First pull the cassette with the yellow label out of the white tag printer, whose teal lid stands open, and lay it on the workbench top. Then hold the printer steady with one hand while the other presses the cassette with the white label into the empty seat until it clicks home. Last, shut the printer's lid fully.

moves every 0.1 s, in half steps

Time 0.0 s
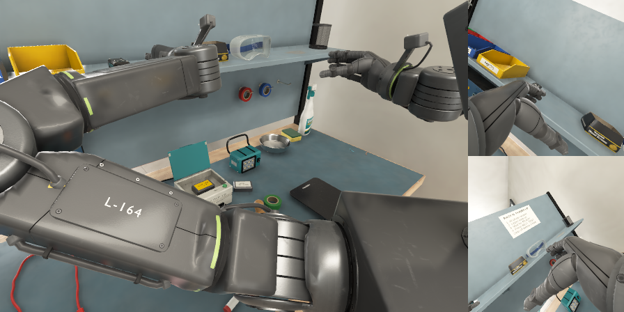C531 R546524382411514544541481589081t513490603i518589604m503590605r489590602l476588586e649526341 L465526397512523597598513485081t513510603i518411604m503410605r489410602l476412586e443529289

R503498497 L503498497
hold
Li501500500r500509501l500502501
Lm501500500r500536496l502520506
Li502500500m502500500r502553473l505545497
L501498496r502543457l506551473
Lr502519463l503531461
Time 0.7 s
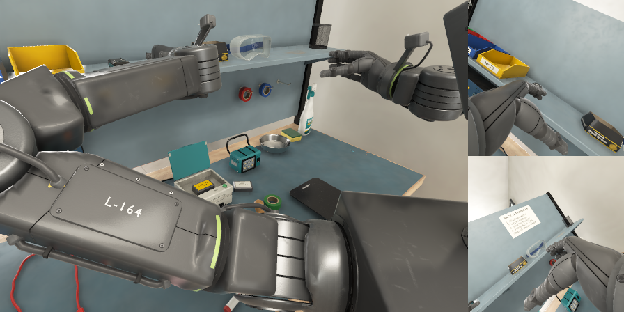C531 R546524382411514544541481589081t513490603i518589604m503590605r489590602l476588586e650526341 L465526397512523597598513485081t513510603i520411604m505410605r491464577l481459582e443529289

Ll501509472
Ll500499487
Lr500499496l501499495
Rt506503501i500503499m500501500
Rt531522501i501508497m500508499r500503499
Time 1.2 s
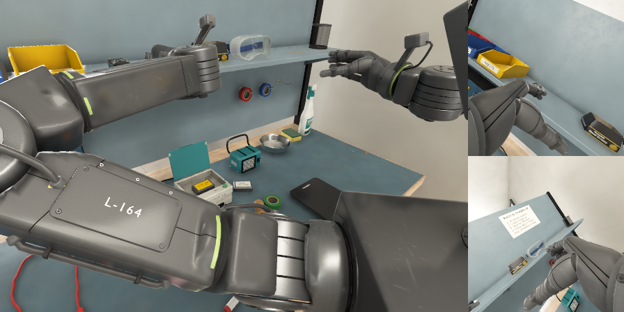C531 R546524382411514544541481589081t514490604i518590604m503590605r489590602l476588586e650526341 L465526397512523597598513485081t513511603i520411604m505410605r491467556l482467551e443529289

Rt548548489i503520488m500521494r499511496l498504498
Rt541569472i504526481m500528489r497523487l495508494
Rt508573461i504523481m500524486r496525483l492513489
Rt488551470i502513487m500517487l492512488
Rt483526484m500510491r499508493
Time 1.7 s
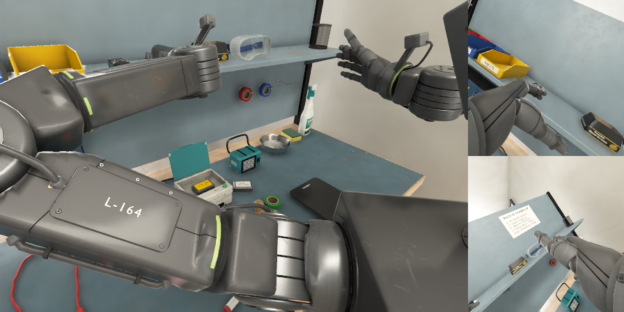C531 R546524382411514544541481589031t559576569i522617586m503623591r486617586l469599577e650526341 L465526397512523597598513485081t513511603i520411604m505410605r491466556l482467550e443529289

Rt488511493i500504496r500504497
Rt493505498r500503497
R501504496 L503502497
R501516496i501503496e499518502 L503514497e499516502
R501534496i501502498e499536502 L503532497e499534502
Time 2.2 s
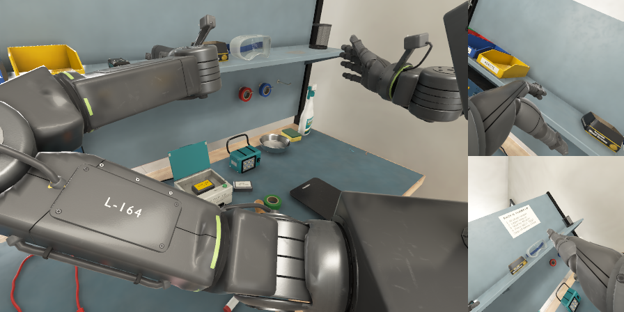C531 R546525381411514544541481589024t547587563i522620583m503628586r485622582l467601575e649526341 L465526397512523597598513485081t513511603i520411604m505410605r491466556l482467550e443530289

R503552499t501500500e499552502 L501552498e499552502
R503564499i500502498e501562504 L501564498e497560501
R503566499e501562504 L501566498e497562503
R503562497t499501500e499560502 L503560497e497560501
R501558496e500558500 L503556497e499558502
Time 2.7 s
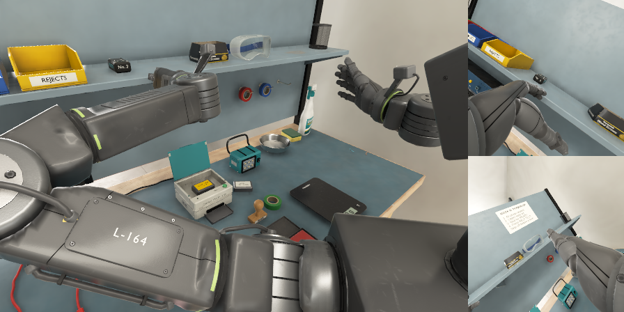C531 R546536382411514544541481589025t547587563i523621581m503628586r485622581l467601574e649537341 L465538397512523597598513485081t513511603i520411604m505410605r491466556l482467550e443541290

R501556496t501500500e500558500 L504554495e502558501
R503556497t499501500e500560500 L503556497e500558500
R503554497t501500500e500558500 L501554496e502558501
R503546497t499500500e501554496 L501544496e502552501
Rt501500500e499538496 L501528496e503538499
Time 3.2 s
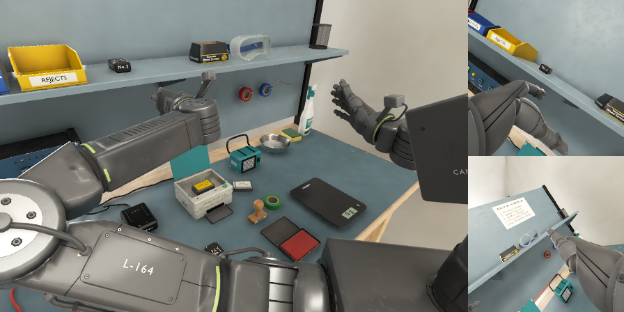C531 R546547382411514544541481589025t548587563i523621581m503628586r485622581l467601574e649548341 L465549397512523597598513485081t513511603i520411604m505410605r491466556l482467550e443552290

Rt498501500l500502498
Rt497501500
Rt499500500l500502498
Rt501500500l499502498
L503500499
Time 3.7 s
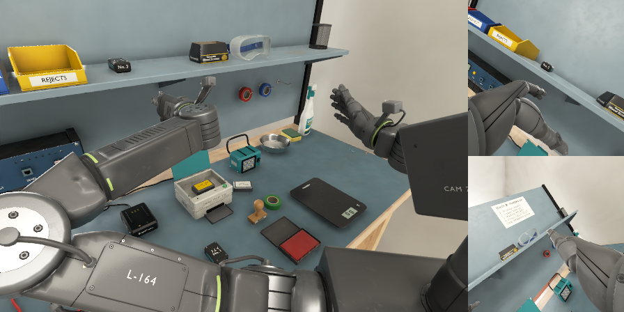C531 R546549382411514544541481589025t547587563i523621581m503628586r485622581l466604571e649551341 L465551397512523597598513485081t513511603i520411604m505410605r491466556l482467550e443554289

hold
hold
L501500498501500496500
L494504500505498487500e497506503
L482510502509496469500e492514504
L470520506512492447500e488522504
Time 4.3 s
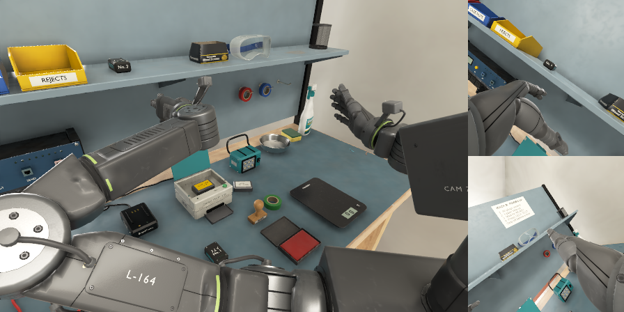C531 R546549382411514544541481589025t547587563i523621581m503628586r485622581l466604571e649551341 L464552398512520597599504486081t513511603i520411604m505410605r491466556l482467550e443555290

L459530509518488424500e482534509
L449544514524484400500e479544512
L442558520527476380500e477550517
L439576523531470363500e477560524
L439592527530460347500e475568529
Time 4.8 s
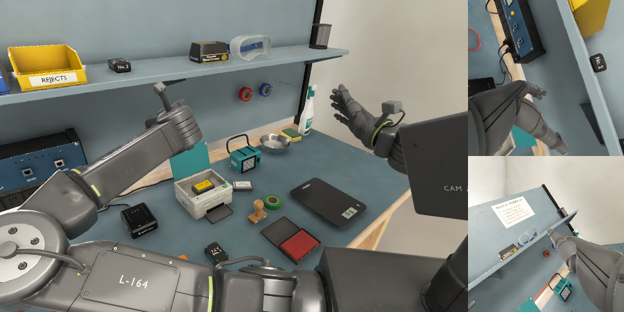C531 R546549382411514544541481589025t547587563i523621581m503628586r485622581l466604571e649551341 L453561402504495600578438494081t513511603i520411604m505410605r491466556l482467550e439564292

L447608530531452335500e477574536
L461622533527444327500
L481634536521436321500
L502642537514430321500e488578557
L525644536505426324500e493574561
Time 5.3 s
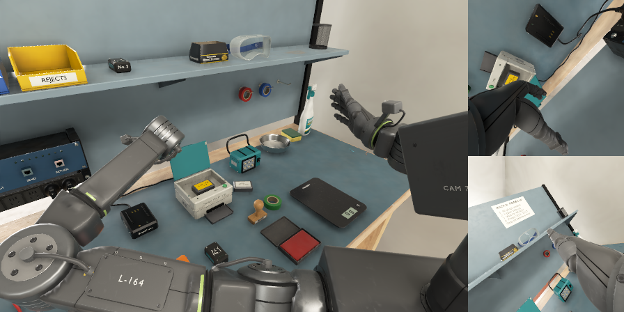C531 R546549382411514544541481589025t547587563i523621581m503628586r485622581l466604571e650551341 L445587408458501591475404490081t513511603i520411604m505410605r492466556l482467550e435578300

L547638536496424329500e498568565
L566626534487424338500
L582612533478424350500
L589596529473430365500
L591578526470436381500e512540562
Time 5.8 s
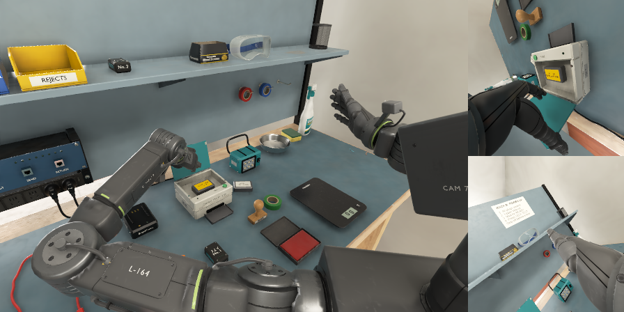C531 R546549382411514544541481589025t547587563i523621581m503628586r485622581l466604571e650551341 L458612415451562561413467463081t513511603i520411604m505410605r491466556l482467550e436590312

L586562522470442398500e514530551
R501500496 L577546516470452415500e512520544
L566532512475460434500
L550520509481472451500
L532510505487482470500
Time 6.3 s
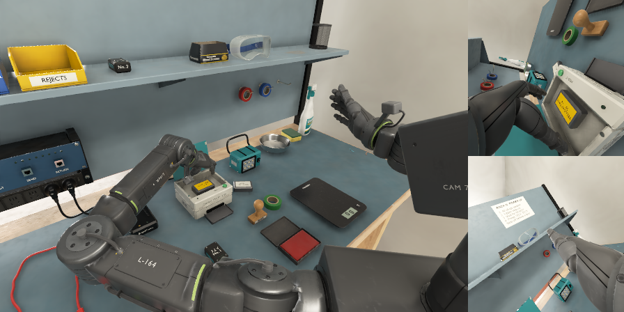C531 R546549382411514544541481589025t547587563i523621581m503628586r485622581l466604571e649551341 L472621417476590536420502440081t513511603i520411604m505410605r491466556l482467550e438595321

hold
hold
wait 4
L503496497
hold
hold
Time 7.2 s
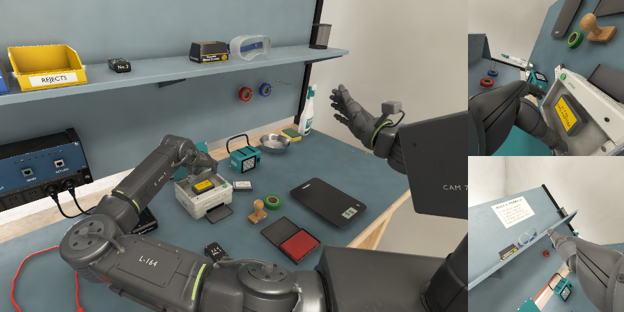C531 R546549382411514544541481589025t547587563i523621581m503628586r485622581l466604571e649551341 L473622417479592533421504439081t513511603i520411604m505410605r491466556l482467550e439595322

hold
R493516495503494491500 L501504496
R482536496507490481500 L503510497
R470558494509484469500 L504520495
R462570493511480463500 L504526495
R458576492513478458500 L503530497
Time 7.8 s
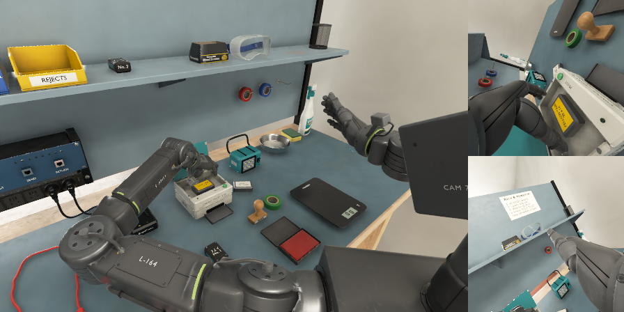C531 R542556381411524539532472591025t547587563i523621581m503628586r485622581l466604571e648552342 L473624417479592533421504439081t513511603i520411604m505410605r491466556l482467550e439596321

R456580491513478458500e475500512 L503528497
R456580491513478456500 L503526497
R456580491511478455500 L503524497
R456580491511476455500 L503522497
R456580493511476455500 L501520498
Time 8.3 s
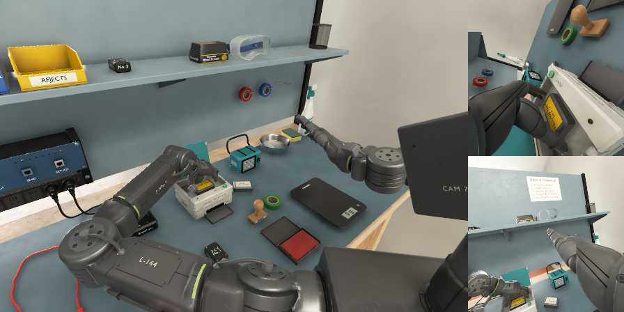C531 R533573379416547528508459591025t547587563i523621581m503628586r485622581l466604571e642552345 L474630417479592533421504439081t513511603i520411604m505410605r491466556l482467550e438596320

R456580493513478458500 L501516498
R455582490513478458500e445486512 L501514498
R455582490513478456500e439484510
R455580490511478455500e438492514
R455580490511478455500e438506519
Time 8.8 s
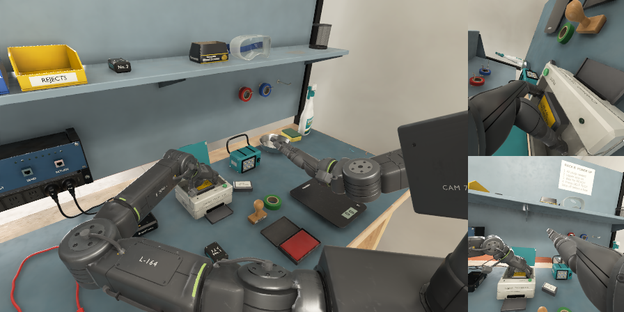C531 R524590378429567521481453586025t547587563i523621581m503628586r485622581l466604571e632550347 L474633417479592533421504439081t513511603i520411604m505410605r491466556l482467550e438597320

R455580490511478455500e435506517
R455582490513476456500e430506513
R452580492513476458500e427510515
R450582493513476458500e423516513
R448582497513478458500e424528518
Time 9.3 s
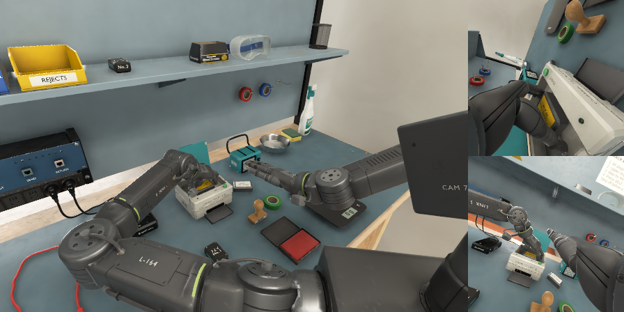C531 R515607377449584518454456577025t547587563i523621581m503628586r485622581l466604571e619552350 L474633417479592533421504439081t513511603i520411604m505410605r491466556l482467550e438597320

R441586505513478458500e417550524
R435586515512480460500e416566528
R428582530510482465500e414586529
R423576543510484472500e419600527
R425568552508488477500e425606520
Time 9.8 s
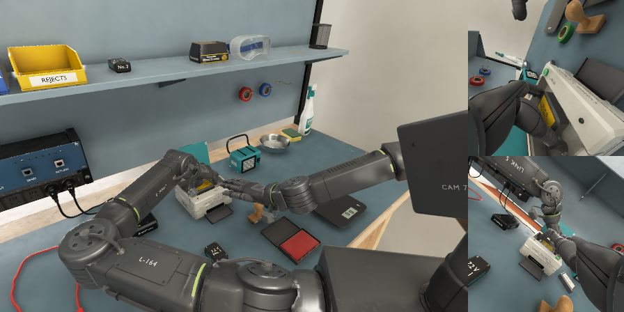C531 R503624381470594519434465566025t547587563i523621581m503628586r485622581l466604571e603564355 L474633417479592533421504439081t513511603i520411604m505410605r491466556l482467550e438597320

R431562552506492483500e430606513
R446556545e444598508
R460552535e460592505
R478546522e475576504
R489540513502500501500e484562503
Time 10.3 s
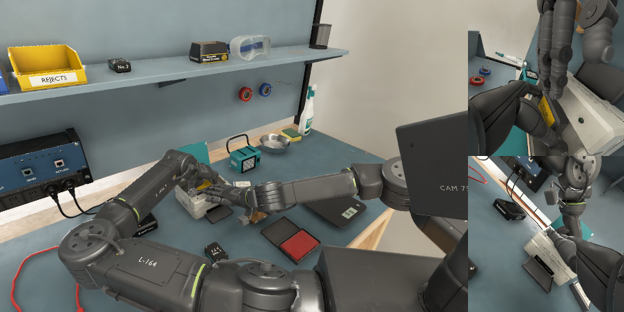C531 R492635389477595520428469563025t547587563i523621581m503628586r485622581l466604571e593582357 L473633417479592533421504439081t513511603i520411604m505410605r491466556l482467550e438597320

R496534505e493548502
R500530500e499546502
R501520498
R503512499i500499500m501499501
Rm501498503r500499502
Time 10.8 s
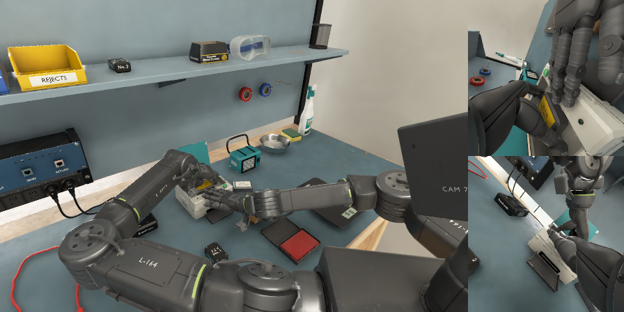C531 R491640390476595521429468562027t547587563i522622579m503631582r485623580l466604571e592590358 L474633417479592533421504439081t513511603i520411604m505410605r491466556l482467550e438597320

Ri500498502m501497504
hold
Ri500498502m501495505r500497504
Ri500499501r500496504 Lt500497501i500505501m500503500
Ri500498502r500495505 Lt500495501i500508501m500505500
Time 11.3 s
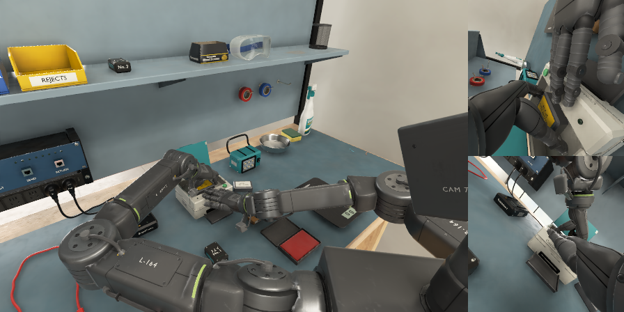C531 R491640390475594522429467562026t547587563i523622580m503631583r485623581l466604571e593590358 L474633417479592533421504439081t513510603i520413605m505411605r491466556l482467550e438597320

Ri500498501r499496503 Lm500505500
Ri500497502r499497503 Lt500495500i500501500m500505500
Ri500498500m501496505 Lt500494500i500498500m500505500
Ri500498501 Lt500494500m500505500
Ri500499499 Lt500494500m500505500
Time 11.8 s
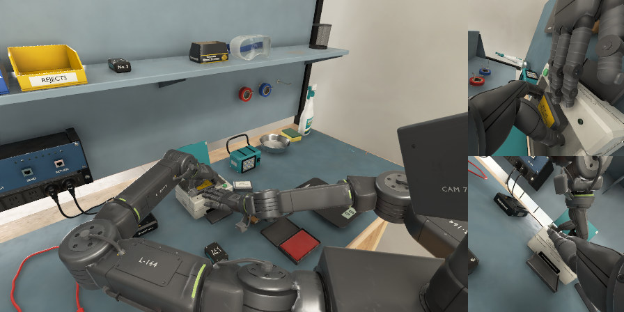C531 R491640390475594522429467562026t547587563i523622579m503631583r485623580l466604571e593590358 L474633417479592533421504439071t513501604i520416605m505419605r491466556l482467550e438597320

Ri500499499m501495506 Lt500494500m501500500
Rm501494507 Lt500490501i500505501m500505500
Ri500498501 Lt501470497i499516502m500516499r500500498l500500498
Ri500498502m501493508r500496505 Lt503452488i499526501m499526496
Ri500498503m501492509 Lt505447483i498528500m499529494r500500497l500500498
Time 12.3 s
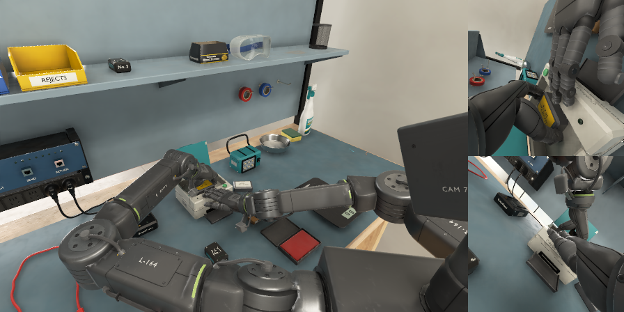C531 R491640390475594522429467562026t547587563i523620579m503631583r485623581l466604571e593590358 L474633417479592533421504438064t513497605i520420606m505421605r492467554l482467548e438597320

Ri500498503r500495505 Lt505446481i499527499m499529493l501500498
Ri500498503 L503492499501502498500r500500498
Ri500498503m501492509r500495505 L503486499r500500498l500500498
Ri500498503 L503480499r500500498l500500498
Ri500498504r500495506 L503472499
Rm501491509 L503458497i498526499m499529494r500500498l500500498
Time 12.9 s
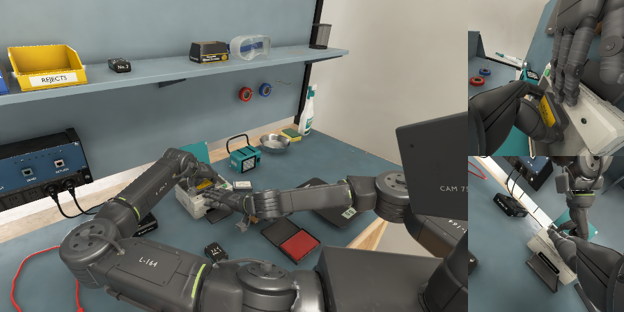C531 R491640390475594522429466562025t547587563i523620581m504630585r485622582l466604571e593590358 L474631417480592533421505439063t514497605i520421606m505421605r492467551l482467545e438597321

Ri499497505 L501452496
Ri499498503r499496505 L501450498
L500450500r500499498l500499499
Ri500499501r500495505 L503462499
Rr500496504
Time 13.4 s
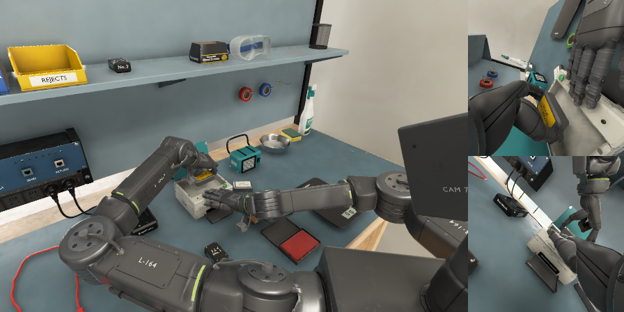C531 R491640390475594523429466562025t547587563i522621581m504629585r485621583l466604571e593590358 L474622417480592533421505439063t513497605i520421606m505421605r492466548l482466543e439596322

Rr500493506
Rr500496504
Ri500498502m502491509 L501498498
Lt504446481r500499499l500499499
R503504497 L499498496
R501490496e498502499 L492496476502506501500
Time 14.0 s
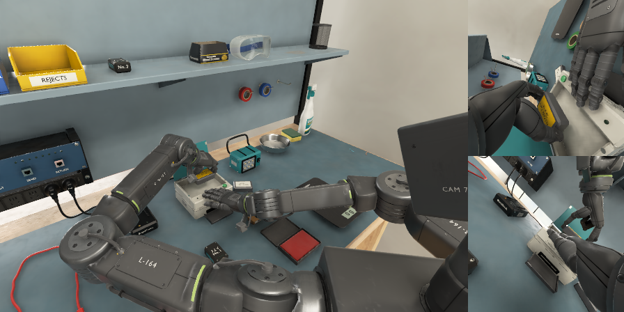C531 R491640390475594522429466562025t547587563i523621581m504629585r485621582l466604571e593590358 L474621417480592533421505439063t513497605i520421606m505421605r492465547l482465543e439596322

R505472493r499496504e504500501 L482492449501512503500
R517454487i499498502m501491508r499497503e523506508 L468488415503520503500r499499500
R536440475i500501500 L458484385503528503500
R568438463i500501499m500499500r500503497e572516517 L450486366504532501500e483426362
R593442452m499507494e594512516 L448492359502534501500e494432360
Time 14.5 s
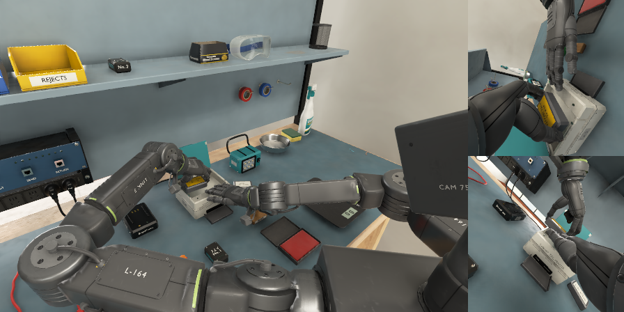C531 R495632388477595521429469562020t547587563i522620582m505620593r484619585l466604571e598590359 L468619402483591538413504450063t513497605i520421606m505421605r491464547l481465542e435586304

R605452450i500501499m499508493r501503497 L446502358498534499500e504446368
R604460452e599480509 L448514363496534499500e511466379
R587470458e580470503 L452536377495532496500e513480403
R567476466 L460560397495526496500e512494424
R541486479i500500499 L472584429497518497500
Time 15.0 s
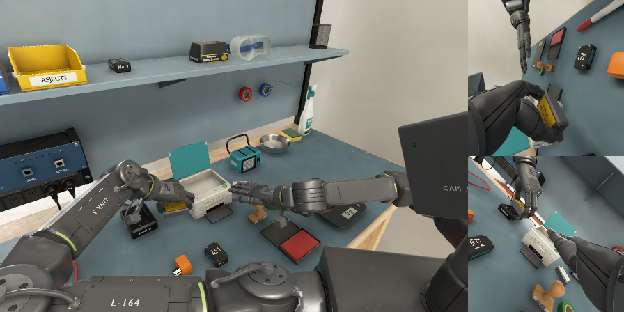C531 R513625379476595521429468562025t547587563i522621581m504628586r485622582l466604571e617589361 L458623377492591540405505470063t513497605i520421606m505421605r491464547l481465542e436578281

Ri500499500 L486598457
L493596476498506499500
L498584487
L501564492
Ri500501500 L502546494
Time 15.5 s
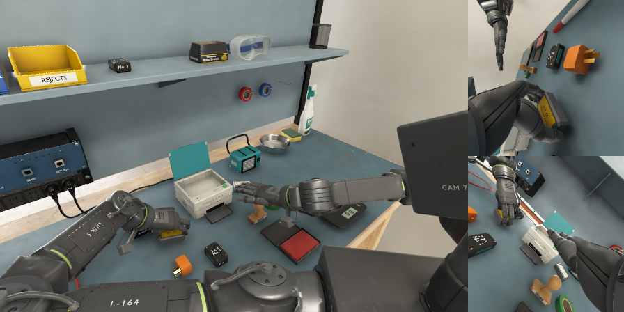C531 R516624378477595521428469563024t547587563i522620581m504628586r485622582l466604571e619587361 L456641371495592539403506475063t513497605i520421606m505421605r491464547l481465542e436580280

L502526494499500502500
L501512496
hold
Ri500500499
Ri500501499
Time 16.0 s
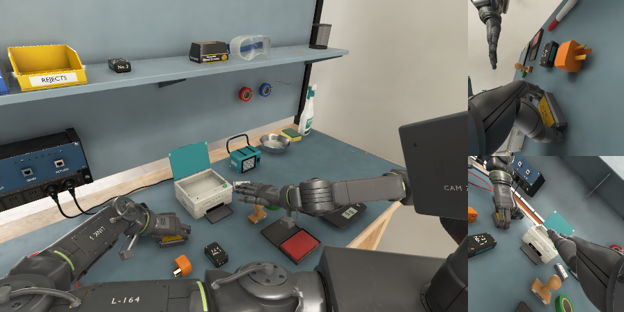C531 R516624378477595521428469563025t547587563i522621581m504628586r485622582l466604571e619587361 L456644371494592539403505475063t511497605i520421606m505421605r491464547l481465542e436580281

Ri500499500
Ri500499501
hold
R501498496
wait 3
R503498497 L501502498t503470496i499513501m500515499
Lt501500500i500500501m500501500
Lt500501500i500499500m500499500
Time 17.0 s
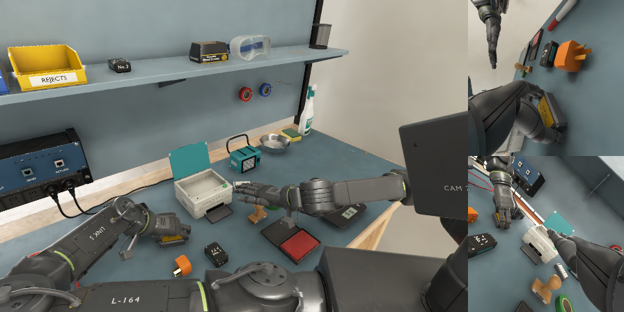C531 R516624378477595521429469563024t547587563i522620582m504628586r485622582l466604571e619587361 L456644371494592539403505475067t511499604i520418606m505420605r491464547l481465542e436580281

R501498498 L500500500t500501500i500499500m500499500
L500498500t500501500i500499500m500498500
L501492498t500501500i500498500m500498500
L501474498t501510499i500494499m500492500r500500502l500501503
L503450497i500494498r500501503
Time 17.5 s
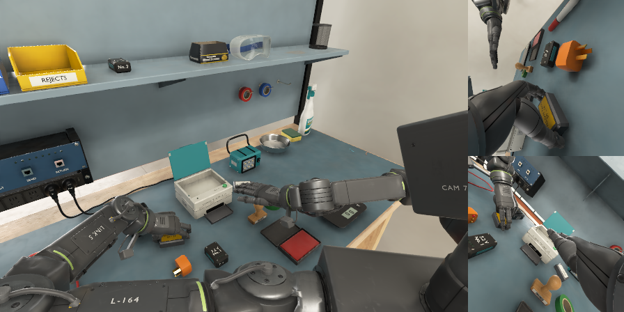C531 R516624378477595521428469563024t547587563i522620582m504628586r485622582l466604571e619587361 L456643371494592539403505475081t511506604i520412605m505413605r491464548l481465544e436580281

L503418499500502500500t501507499i500496499r500502506l501502504e504492489
L506392502498502499500m500499500l500501502e503494491
L520384522498504499500t501500500i500499500r500500503l501502503
L538394543496506499500r500500502
L560422570498508499500l501501502
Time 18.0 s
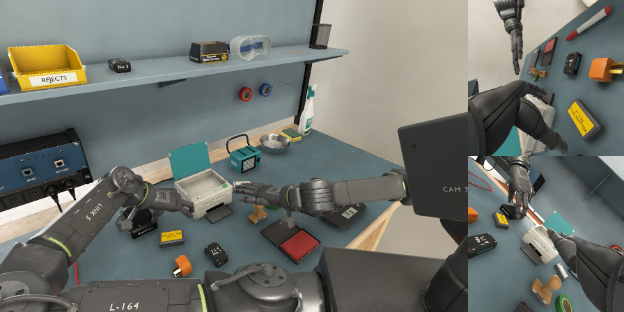C531 R516624378477595521428469563024t547587563i522620582m504628586r485622582l466604571e619587361 L459624375496593538403505477081t512510603i520411604m505411605r491466554l482468548e436579281

L576454590498508499500r500500502
L589476603498508499500
L593490609498508499500l500499501
L595494610498508499500
L595498610498508499500
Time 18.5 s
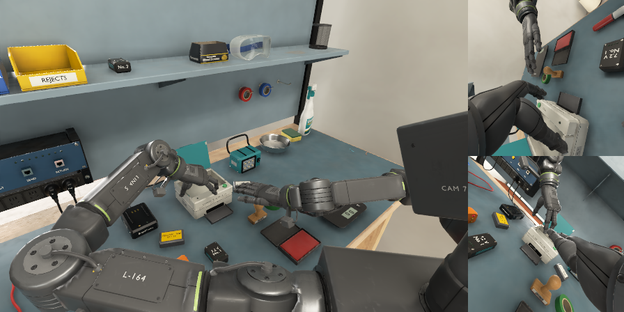C531 R516624378477595521428469563024t547587563i522620582m504628586r485622582l466604571e619587361 L475620395498593535402504483081t513510603i520411604m505411605r491466556l482467550e435587305

L595500610496508499500
L595502610496510499500e553554652
L594504612494510498500
L594506612494510500500
L595508610492510499500
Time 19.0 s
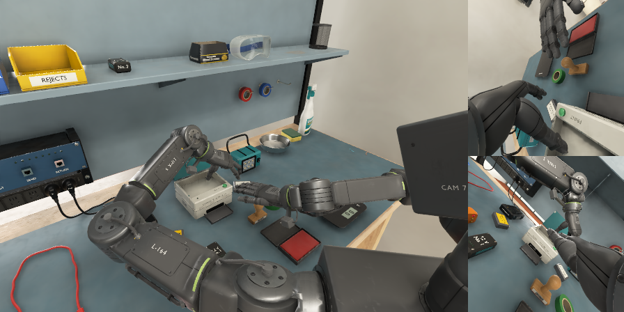C531 R516624378477595521428469563024t547587563i522620582m504628586r485622582l466604571e619587361 L493621417502595531401505489081t513510603i520411604m505411605r491466556l482467550e444597333

L594512607492510499500e595496627
L585526596494508500500e590488606
L571540580496508501500e581488584
L548550555e559502555
L527550531e537514532
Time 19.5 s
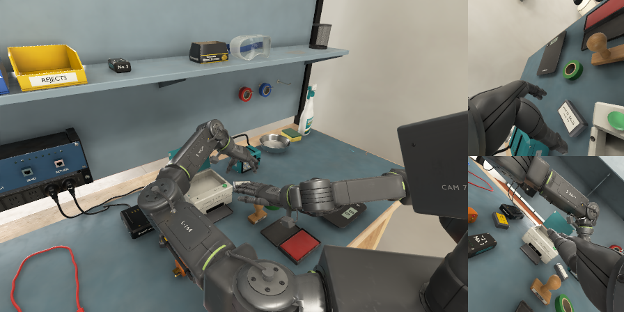C531 R516624378477595521429469563024t547587563i522620582m504628586r485622582l466604571e619587361 L507627434504597526400505494081t513510603i520411604m505411605r491466556l482467550e461597353

L512538513
hold
hold
hold
hold
L503518497
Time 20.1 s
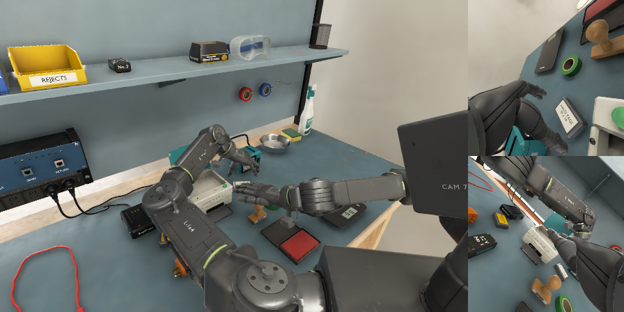C531 R516624378477595521428469563024t547587563i522620582m504628586r485622582l466604571e619587361 L508631435504596526400505494081t513510603i520411604m505411605r491466556l482467550e462599355

L503538497
L504554495
L503558497
L503554497
L503544497
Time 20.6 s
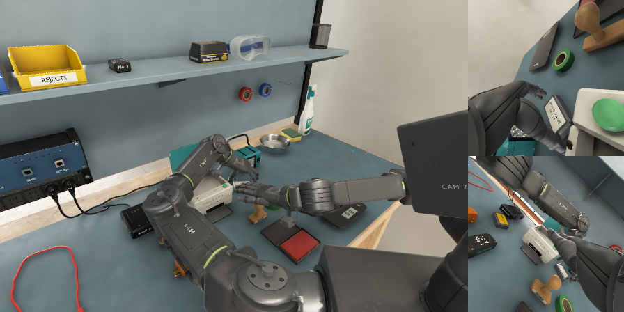C531 R516624378477595521428469563024t547587563i522620582m504628586r485622582l466604571e619587361 L508640435504596526400505494081t513510603i520411604m505411605r491466556l482467550e462603354

L503530497
L501514496
hold
hold
hold
Lt500493501i500505501m500503500
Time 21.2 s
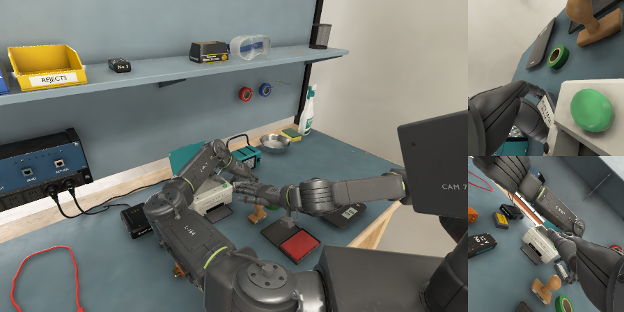C531 R516624378477595521428469563024t547587563i522620582m504628586r485622582l466604571e619587361 L508644435504596527400505494081t513510603i520411604m505411605r491466556l482467550e462605354

Lt500491501i500507501m500505500
Li500506501m500505500
Lt500495500i500505500m500505500
Lt500495500i500504500m500505500
Lt500499500i500499500m500505500
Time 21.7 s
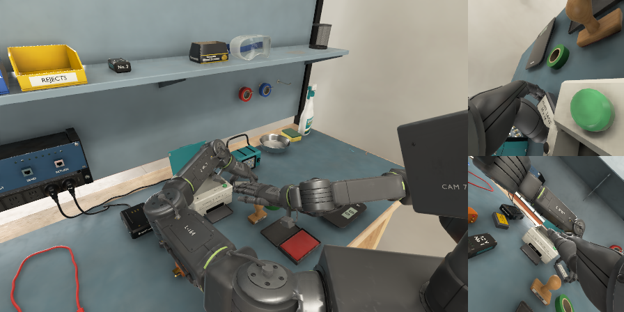C531 R516624378477595521428469563024t547587563i522620582m504628586r485622582l466604571e619587361 L508644435504596527400505494068t513500604i520420605m505419605r491466556l482467550e462605354

Lm500505500
Lt500497500i500501500m500501500
Lt501475499i500512501m500509500r500500499l500500499
Lt502455492i499522500m500519498r500500497l501500498
L503494497t504445482i498529498m499528494
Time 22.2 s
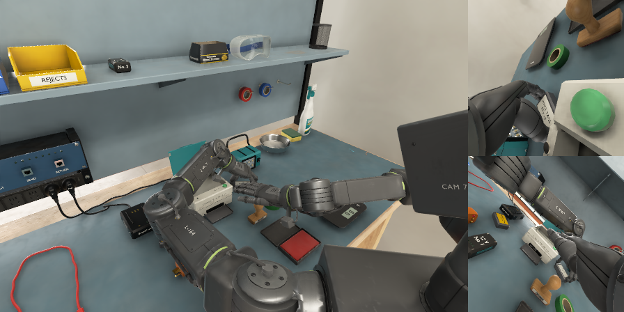C531 R516624378477595521428469563024t547587563i522620582m504628586r485622582l466604571e619587361 L508644435504596527400505494064t512497605i520421606m506421605r491466554l482467549e462605354

L503478497l501500498
R498500499 L503454497t506446481i498530497m499529494r500500498l501500498
R483504507 L501418496500496500500r500500498
R459512515 L498390495500492500500r500500498l500500498
R429520528 L482376485500482500500
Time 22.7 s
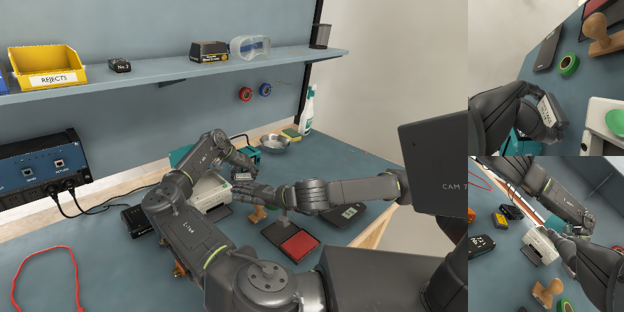C531 R512625380477595520428469563024t547587563i522620582m504628586r485622582l466604571e617588361 L508632435503596527400505492063t513497605i519421605m505421605r492466551l482467546e462601354

R404528538 L458382475502472501500r500500498l500500498
R398536543 L427412460504462501500
R404542543 L404448447504456501500t504446481r500499498l500499498
R425548537e421550483 L393478441502452501500
R447550530e440562483 L393496441500452500500
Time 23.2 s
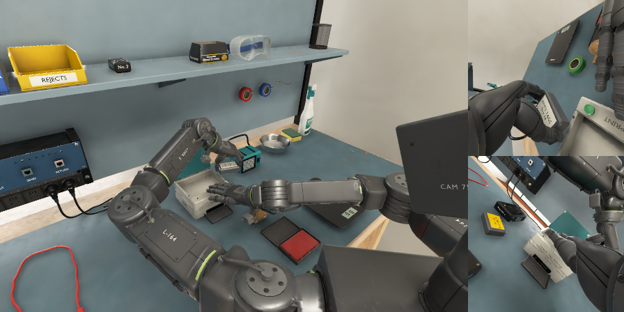C531 R494632388477595520428470563024t547587563i522620582m504628586r485622582l466604571e598592359 L492619427495596528406505466063t513497605i519421605m505421605r492466548l482466543e450594343

R469546521 L398504445498452499500r500499499l500499499
R487540512 L406510448496454499500
R496534505 L420510457496460499500
R500530500 L437510463496468499500
L461504478498480499500
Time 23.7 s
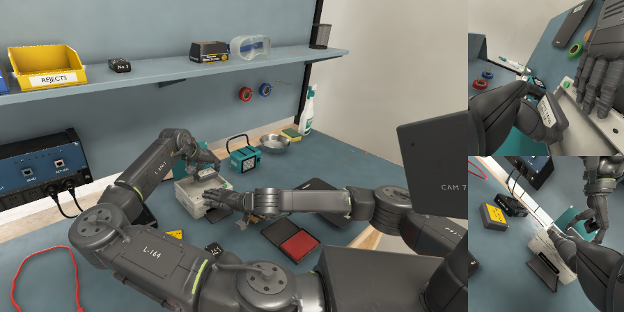C531 R491640390476595521429468562026t547587563i522621581m504630584r485622581l466604571e594600358 L475621418488596524419505441063t512497605i519421605m505421605r492465548l482465542e441593327

hold
Rr500499501 L493500495
hold
R503506499m500497504
Ri500498503m499496505r500498503
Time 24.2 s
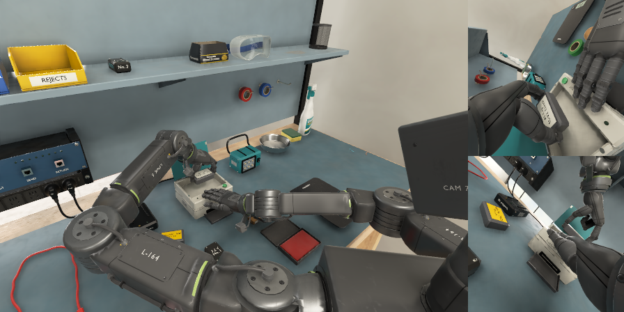C531 R491640390475594522429467562027t547587563i522622579m504631583r485623580l466604571e594601357 L473621417488596523421505439063t512497605i519422605m505421605r492465548l482465542e440592324

Ri500497503r500497503 L503502499
Ri500497503r500498503 L503516499500498500500
Ri500498502r500498502 L502534501500496500500
Ri500497504r500497503 L500548500
Rm500495505r500495505 L500552500500496500500
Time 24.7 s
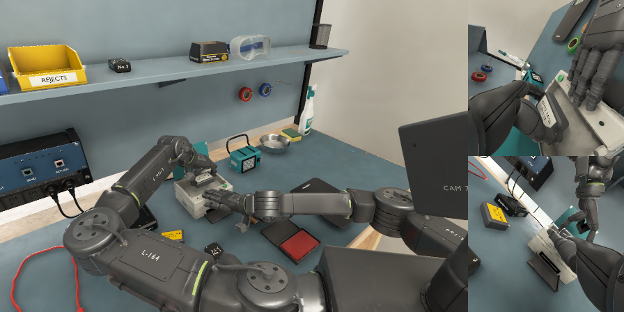C531 R491640390475594522429467562026t547587563i522622580m504631583r485623581l466604571e594601357 L473626417488597523422505438063t512497605i519422605m505421605r492465548l482465542e439593324

Ri500496505m500495506r500497503 L500546500
Ri500497504m500494506r500494506 L501536498
Rm500494506r500497502 L503528499
Ri501498502m500494506r500498501 L503522499
Ri500497503r500498500 L503522499
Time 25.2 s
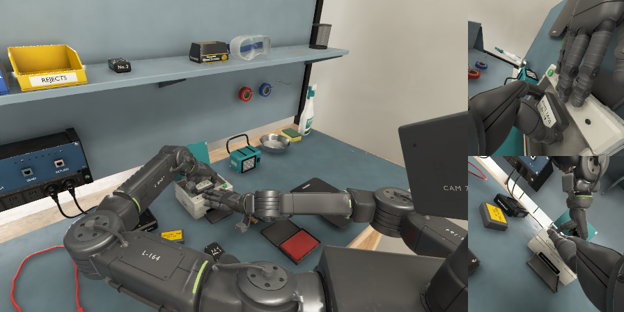C531 R491640390475594522429466562025t547587563i522621582m504629585r485622582l466604571e594601357 L474633417487596523422505437063t512497605i519422605m505421605r492465548l482465542e439594323

Ri500497503m500494507 L501522498
Rr500496502 L500528500
Ri501498502r500497501 L500532500
Rm500493507 L497532501
Ri501498501r499499500
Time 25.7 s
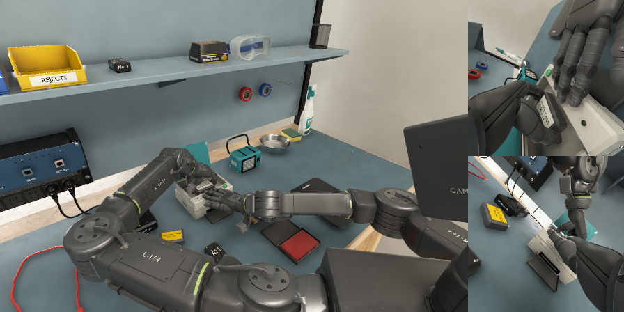C531 R491640390475594522429467562025t547587563i522620582m503629585r485620581l466604571e594601357 L474633417487596524423506437063t509497604i519422605m504421605r492465548l482465542e439595323

Ri501498501
Ri501498501r500499502
Ri501498500
Ri501499499m500493508r500499503
Ri501499499m500492508 L497526503
R499508502i501498500 L497518503
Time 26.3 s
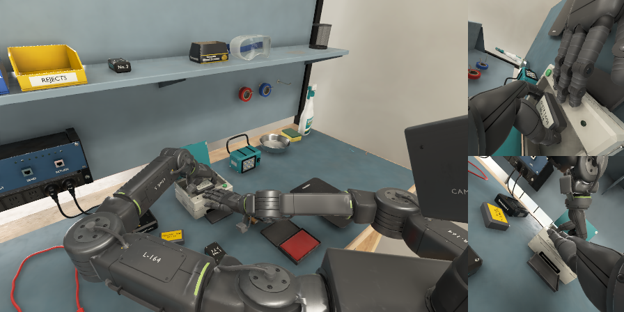C531 R492640389475594522429467562025t547587563i523621580m503630584r485622581l466604571e594601357 L474634417487596524423506437063t509497604i519422605m504421605r492465548l482465542e439595323

L497508503
Rm500491509r500497503 L497500503
L497492501
Ri500499502r501498503 L499492502500500500500
Rm500491510
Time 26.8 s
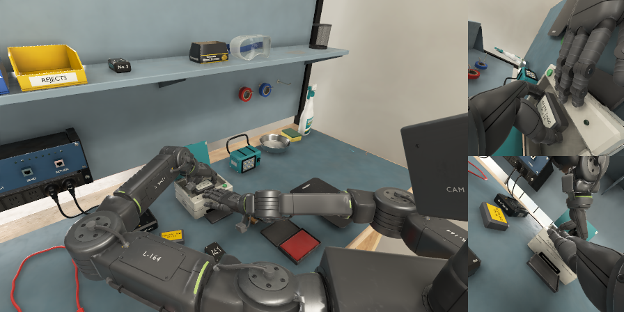C531 R491640390475594522429466562025t547587563i523620579m503630584r485622581l466604571e594601357 L474633417487597523422505437063t511498604i520422605m505421605r492465548l482465542e439595324

Ri499499502
Ri499499502 L501494498
Ri499499503
Rm501490510
Lt503456490i499521499m500521497r500499499
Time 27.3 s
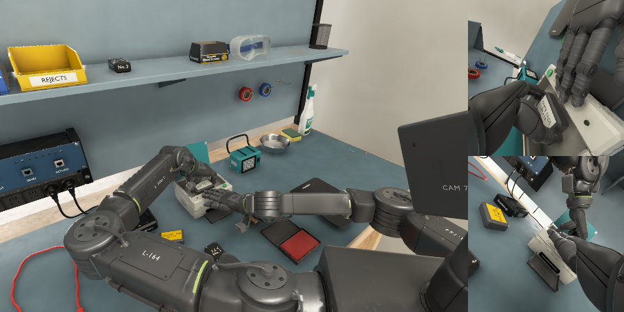C531 R491640390475594522429466562025t547587563i523621581m504630585r485622582l466604571e594601357 L473633417487596523423505437063t511498604i520422605m505421605r492465548l482465542e439595323

Ri499498503 L501496496t501484500i500507501m500507500r500499500
L501498496t500501500i500499500m500499500r500501500
Rm500491509r500498503 L501500496t500501500i500499500r500501500
Lt500501500i500499500m500499500
Ri499499502 Lt500501500i500498500m500498500
Rr500498502 L503498499t501506500i500495500m500495500r500500501l500500501
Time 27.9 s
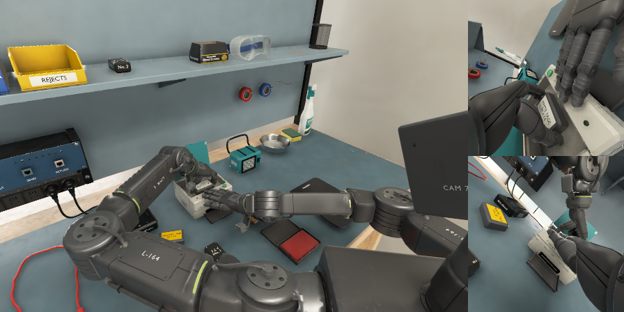C531 R491640390475594522429466562025t547587563i523621581m504629585r485622582l466604571e594601357 L473633417487596523423505437070t511501604i520419605m506418605r492465547l482465542e439594323

Rr500499501 Lt501511499i500492499m500491500r500501503l500501503
Ri499497503r500498502 L502492501m500493500l501502505
Rm500490509r500499502 L500474500t501504499r500501505l500500503
R503506499 L500452500r500500504l500500502
R503492499i500498502 L497422503506500506500r500500503l500500501
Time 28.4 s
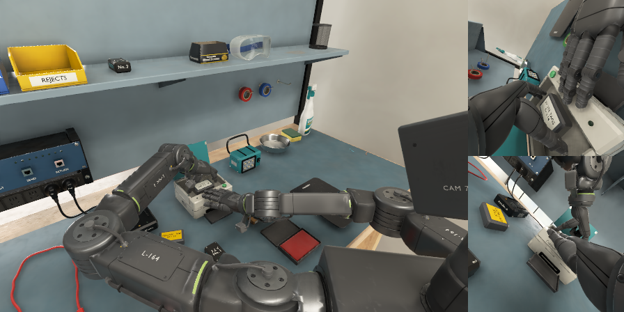C531 R491640390475594522429466562025t547587563i522621581m504629585r485622582l466604571e594601357 L473630417487596523423505437081t512511603i520411604m506410605r492466553l482466547e439594323

R505474498m500490510 L492398510513502511500r500500503l501501503
R515454488r500498502 L488378517523502519500r500500502l500500501
R528440476i500500499r500500499 L481370523531502526500l500500501
R552436455i500501499m500495504 L472372537534502529500l500500501
R571442436m500506495 L459386551536502530500e515480531
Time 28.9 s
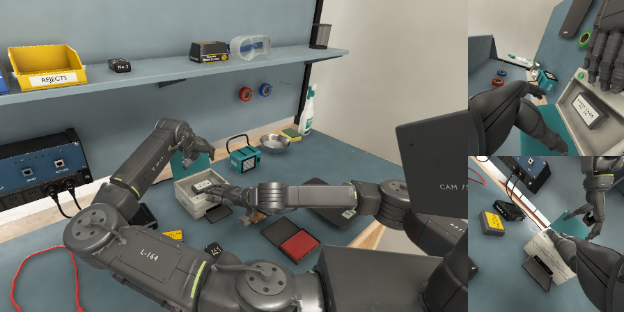C531 R494632387476595521429468563019t547587563i522619582m504619595r485621583l466604571e598596359 L470608422476590537421505439081t512511603i520411604m506410605r492466555l482467549e440591326

R581452427i500501499m500508493r500501499e578478515 L442418575532502524500e523486544
R581460427m500508492e574484511 L430456590525502519500e526490552
R568468439 L430500586518500515500
R552476455 L441530571513500511500
R531484471 L468544537
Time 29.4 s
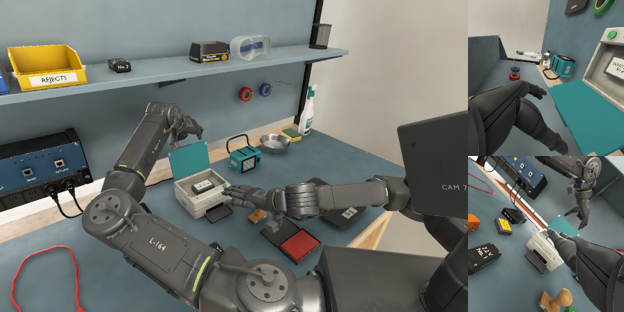C531 R508624375476595521429468562025t547587563i522620581m504629586r485622582l466604571e611592361 L457599438466579551420504440081t513511603i520411604m506410605r492466556l482467550e444589334

R517492483 L494540506
L519526475
L536512453
L547508438498500499500
L554512432495500496500
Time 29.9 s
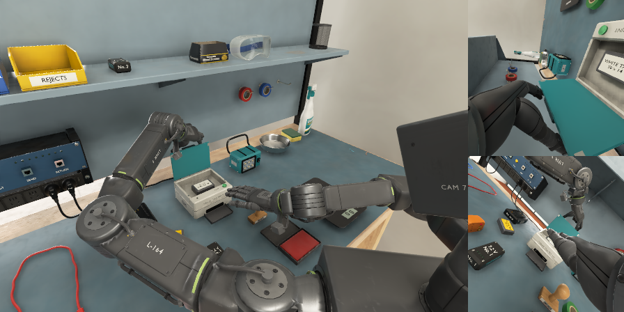C531 R510624373477595521428469563025t547587563i522620581m504629586r485622582l466604571e613591361 L459604435465578552420504440081t513511603i519410604m506410605r492466556l482467550e442591330

L556522431491500495500
L555530433488500492500
L552538436487500489500
L549546439485500488500i500501500
L543554443485500488500
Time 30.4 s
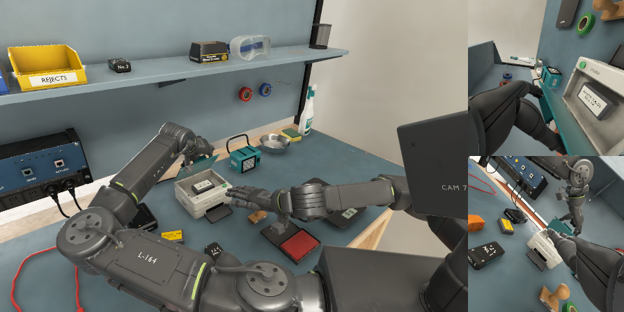C531 R510624374477595521428469563025t547587563i522620581m504629586r485622582l466604571e613591361 L470610422469583547420504440081t513511603i520411604m506410605r492466556l482467550e438591321

L539562450483500488500
L531566460485500488500i500499500
L523564470487500489500
L515554482
L510544489
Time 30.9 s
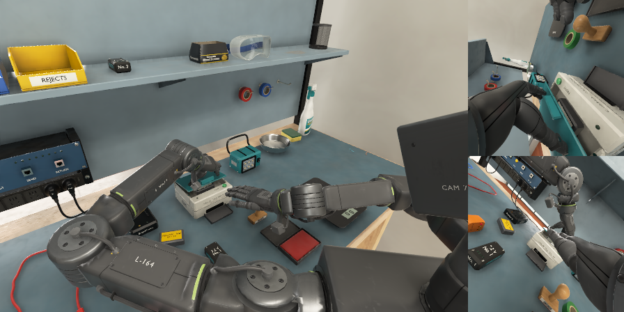C531 R510624374477595521428469563025t547587563i522620581m504629586r485622582l466604571e613591361 L476623415475589539421505439081t512511603i520410604m506410605r492466556l482467550e437592317

L506534494
L504528495
L501524496
Lt505499501
Lt507499501
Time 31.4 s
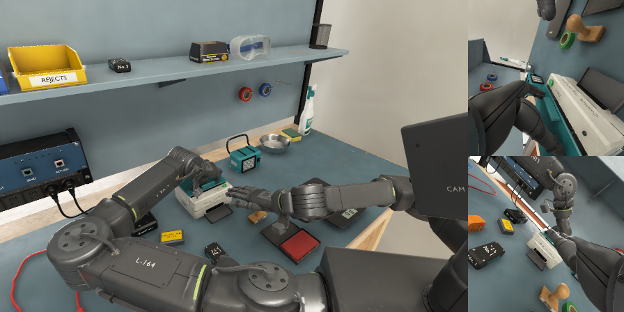C531 R510623373477595521429469563025t547587563i522620581m504629586r485622582l466604571e613591361 L477627414475589539421505439081t507512602i517410604m506410605r492466556l482467550e437592317

Lt509498501
hold
Lt511498502i504501501
Lt512498502
Lt513498502i505502501
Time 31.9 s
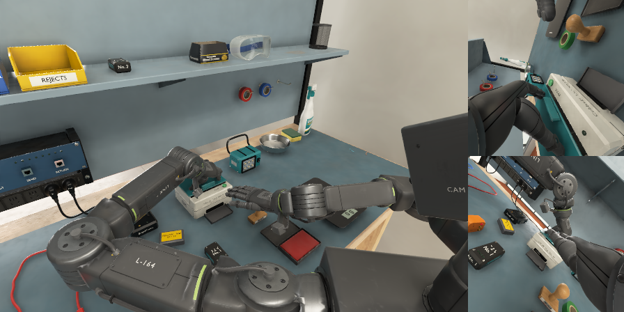C531 R510624373477595521428469563025t547587563i522620581m504629586r485622582l466604571e612592361 L477627414475589539421505439081t507511602i517410604m506410605r492466556l482467550e437592317

Lt514498502
R499500502 Lt515497501i506502501
Li506503501
Lt516497502i507503501
Lt516496502
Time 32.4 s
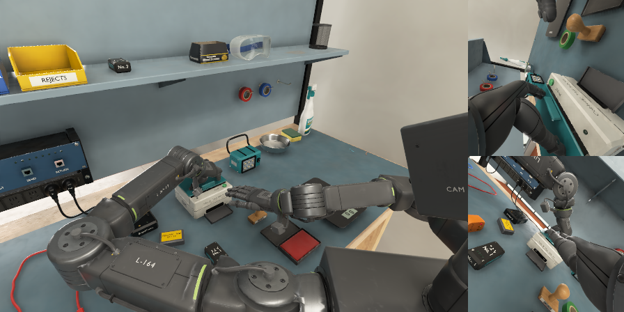C531 R510624374477595521428469563025t547587563i522620581m504629586r485622582l466604571e612592361 L476626414475589539421505439081t509512602i519410604m506410605r492466556l482467550e437592317

Lt517496502
Li507504501
Lt517496501
L501506498t518496501
L501486498t518495501
L499460491t518495501i506505502
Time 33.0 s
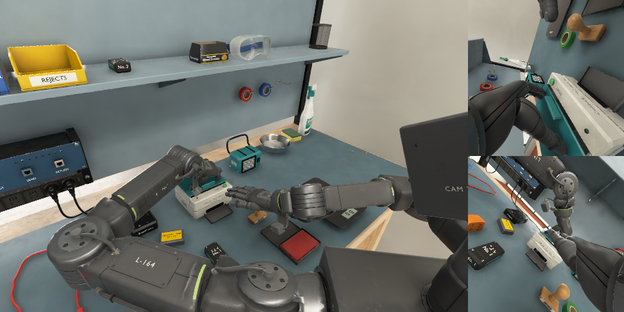C531 R510624374477595521428469563025t547587563i522620581m504629586r485622582l466604571e612592361 L476626414475589539421504439081t513511603i522410604m506410605r492466556l482467550e437592317

L497432480499496497500t516495501i504505502
L491412459499490497500t510496500i499501501
L483408435497482497500t492502500i495498499
L479422427497478497500t487504500i495497499
L479440433497480497500t488504500
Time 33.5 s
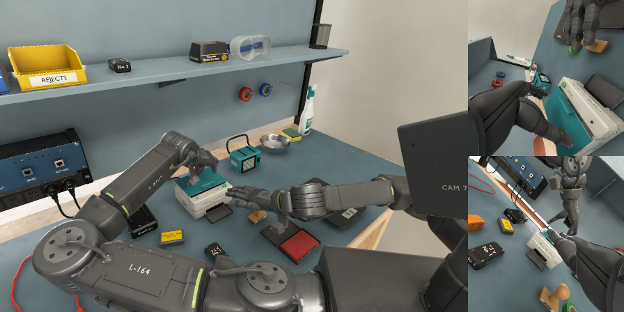C531 R510624374477595521428469563025t547587563i522620581m504629586r485622582l466604571e613591361 L474612406474590535425505434081t521509604i521414605m506410605r492466556l482467550e436589311

L485460452497486497500t492502499
R503500499 L491478471498492499500
hold
L500496494
hold
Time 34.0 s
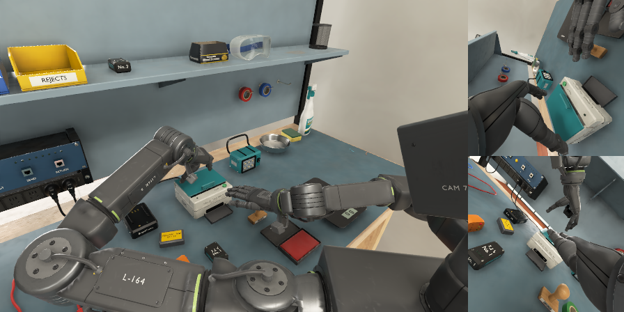C531 R510624374477595521428469563025t547587563i522620581m504629586r485622582l466604571e613591361 L472607400473590533430505429081t513511603i520412605m506410605r492466556l482467550e435588307

hold
hold
hold
hold
hold
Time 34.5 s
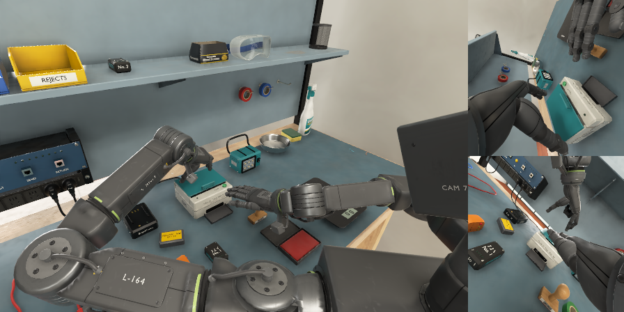C531 R510624374477595521428469563025t547587563i522620581m504629586r485622582l466604571e613591361 L472607400473590533430504429081t513511603i520412605m506410605r492466556l482467550e435588307

hold
hold
hold
hold
hold
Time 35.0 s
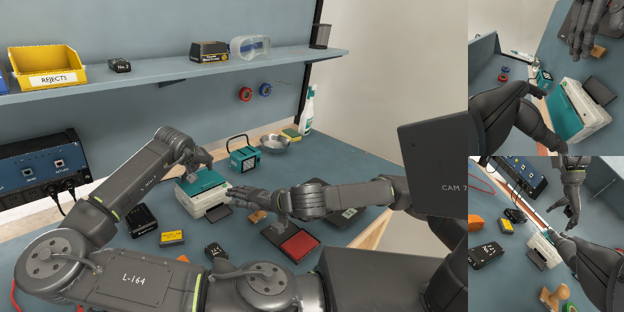C531 R510624374477595521428469563025t547587563i522620581m504629586r485622582l466604571e613591361 L472607400473590533430504429081t513511603i520412605m506410605r492466556l482467550e435588307

done
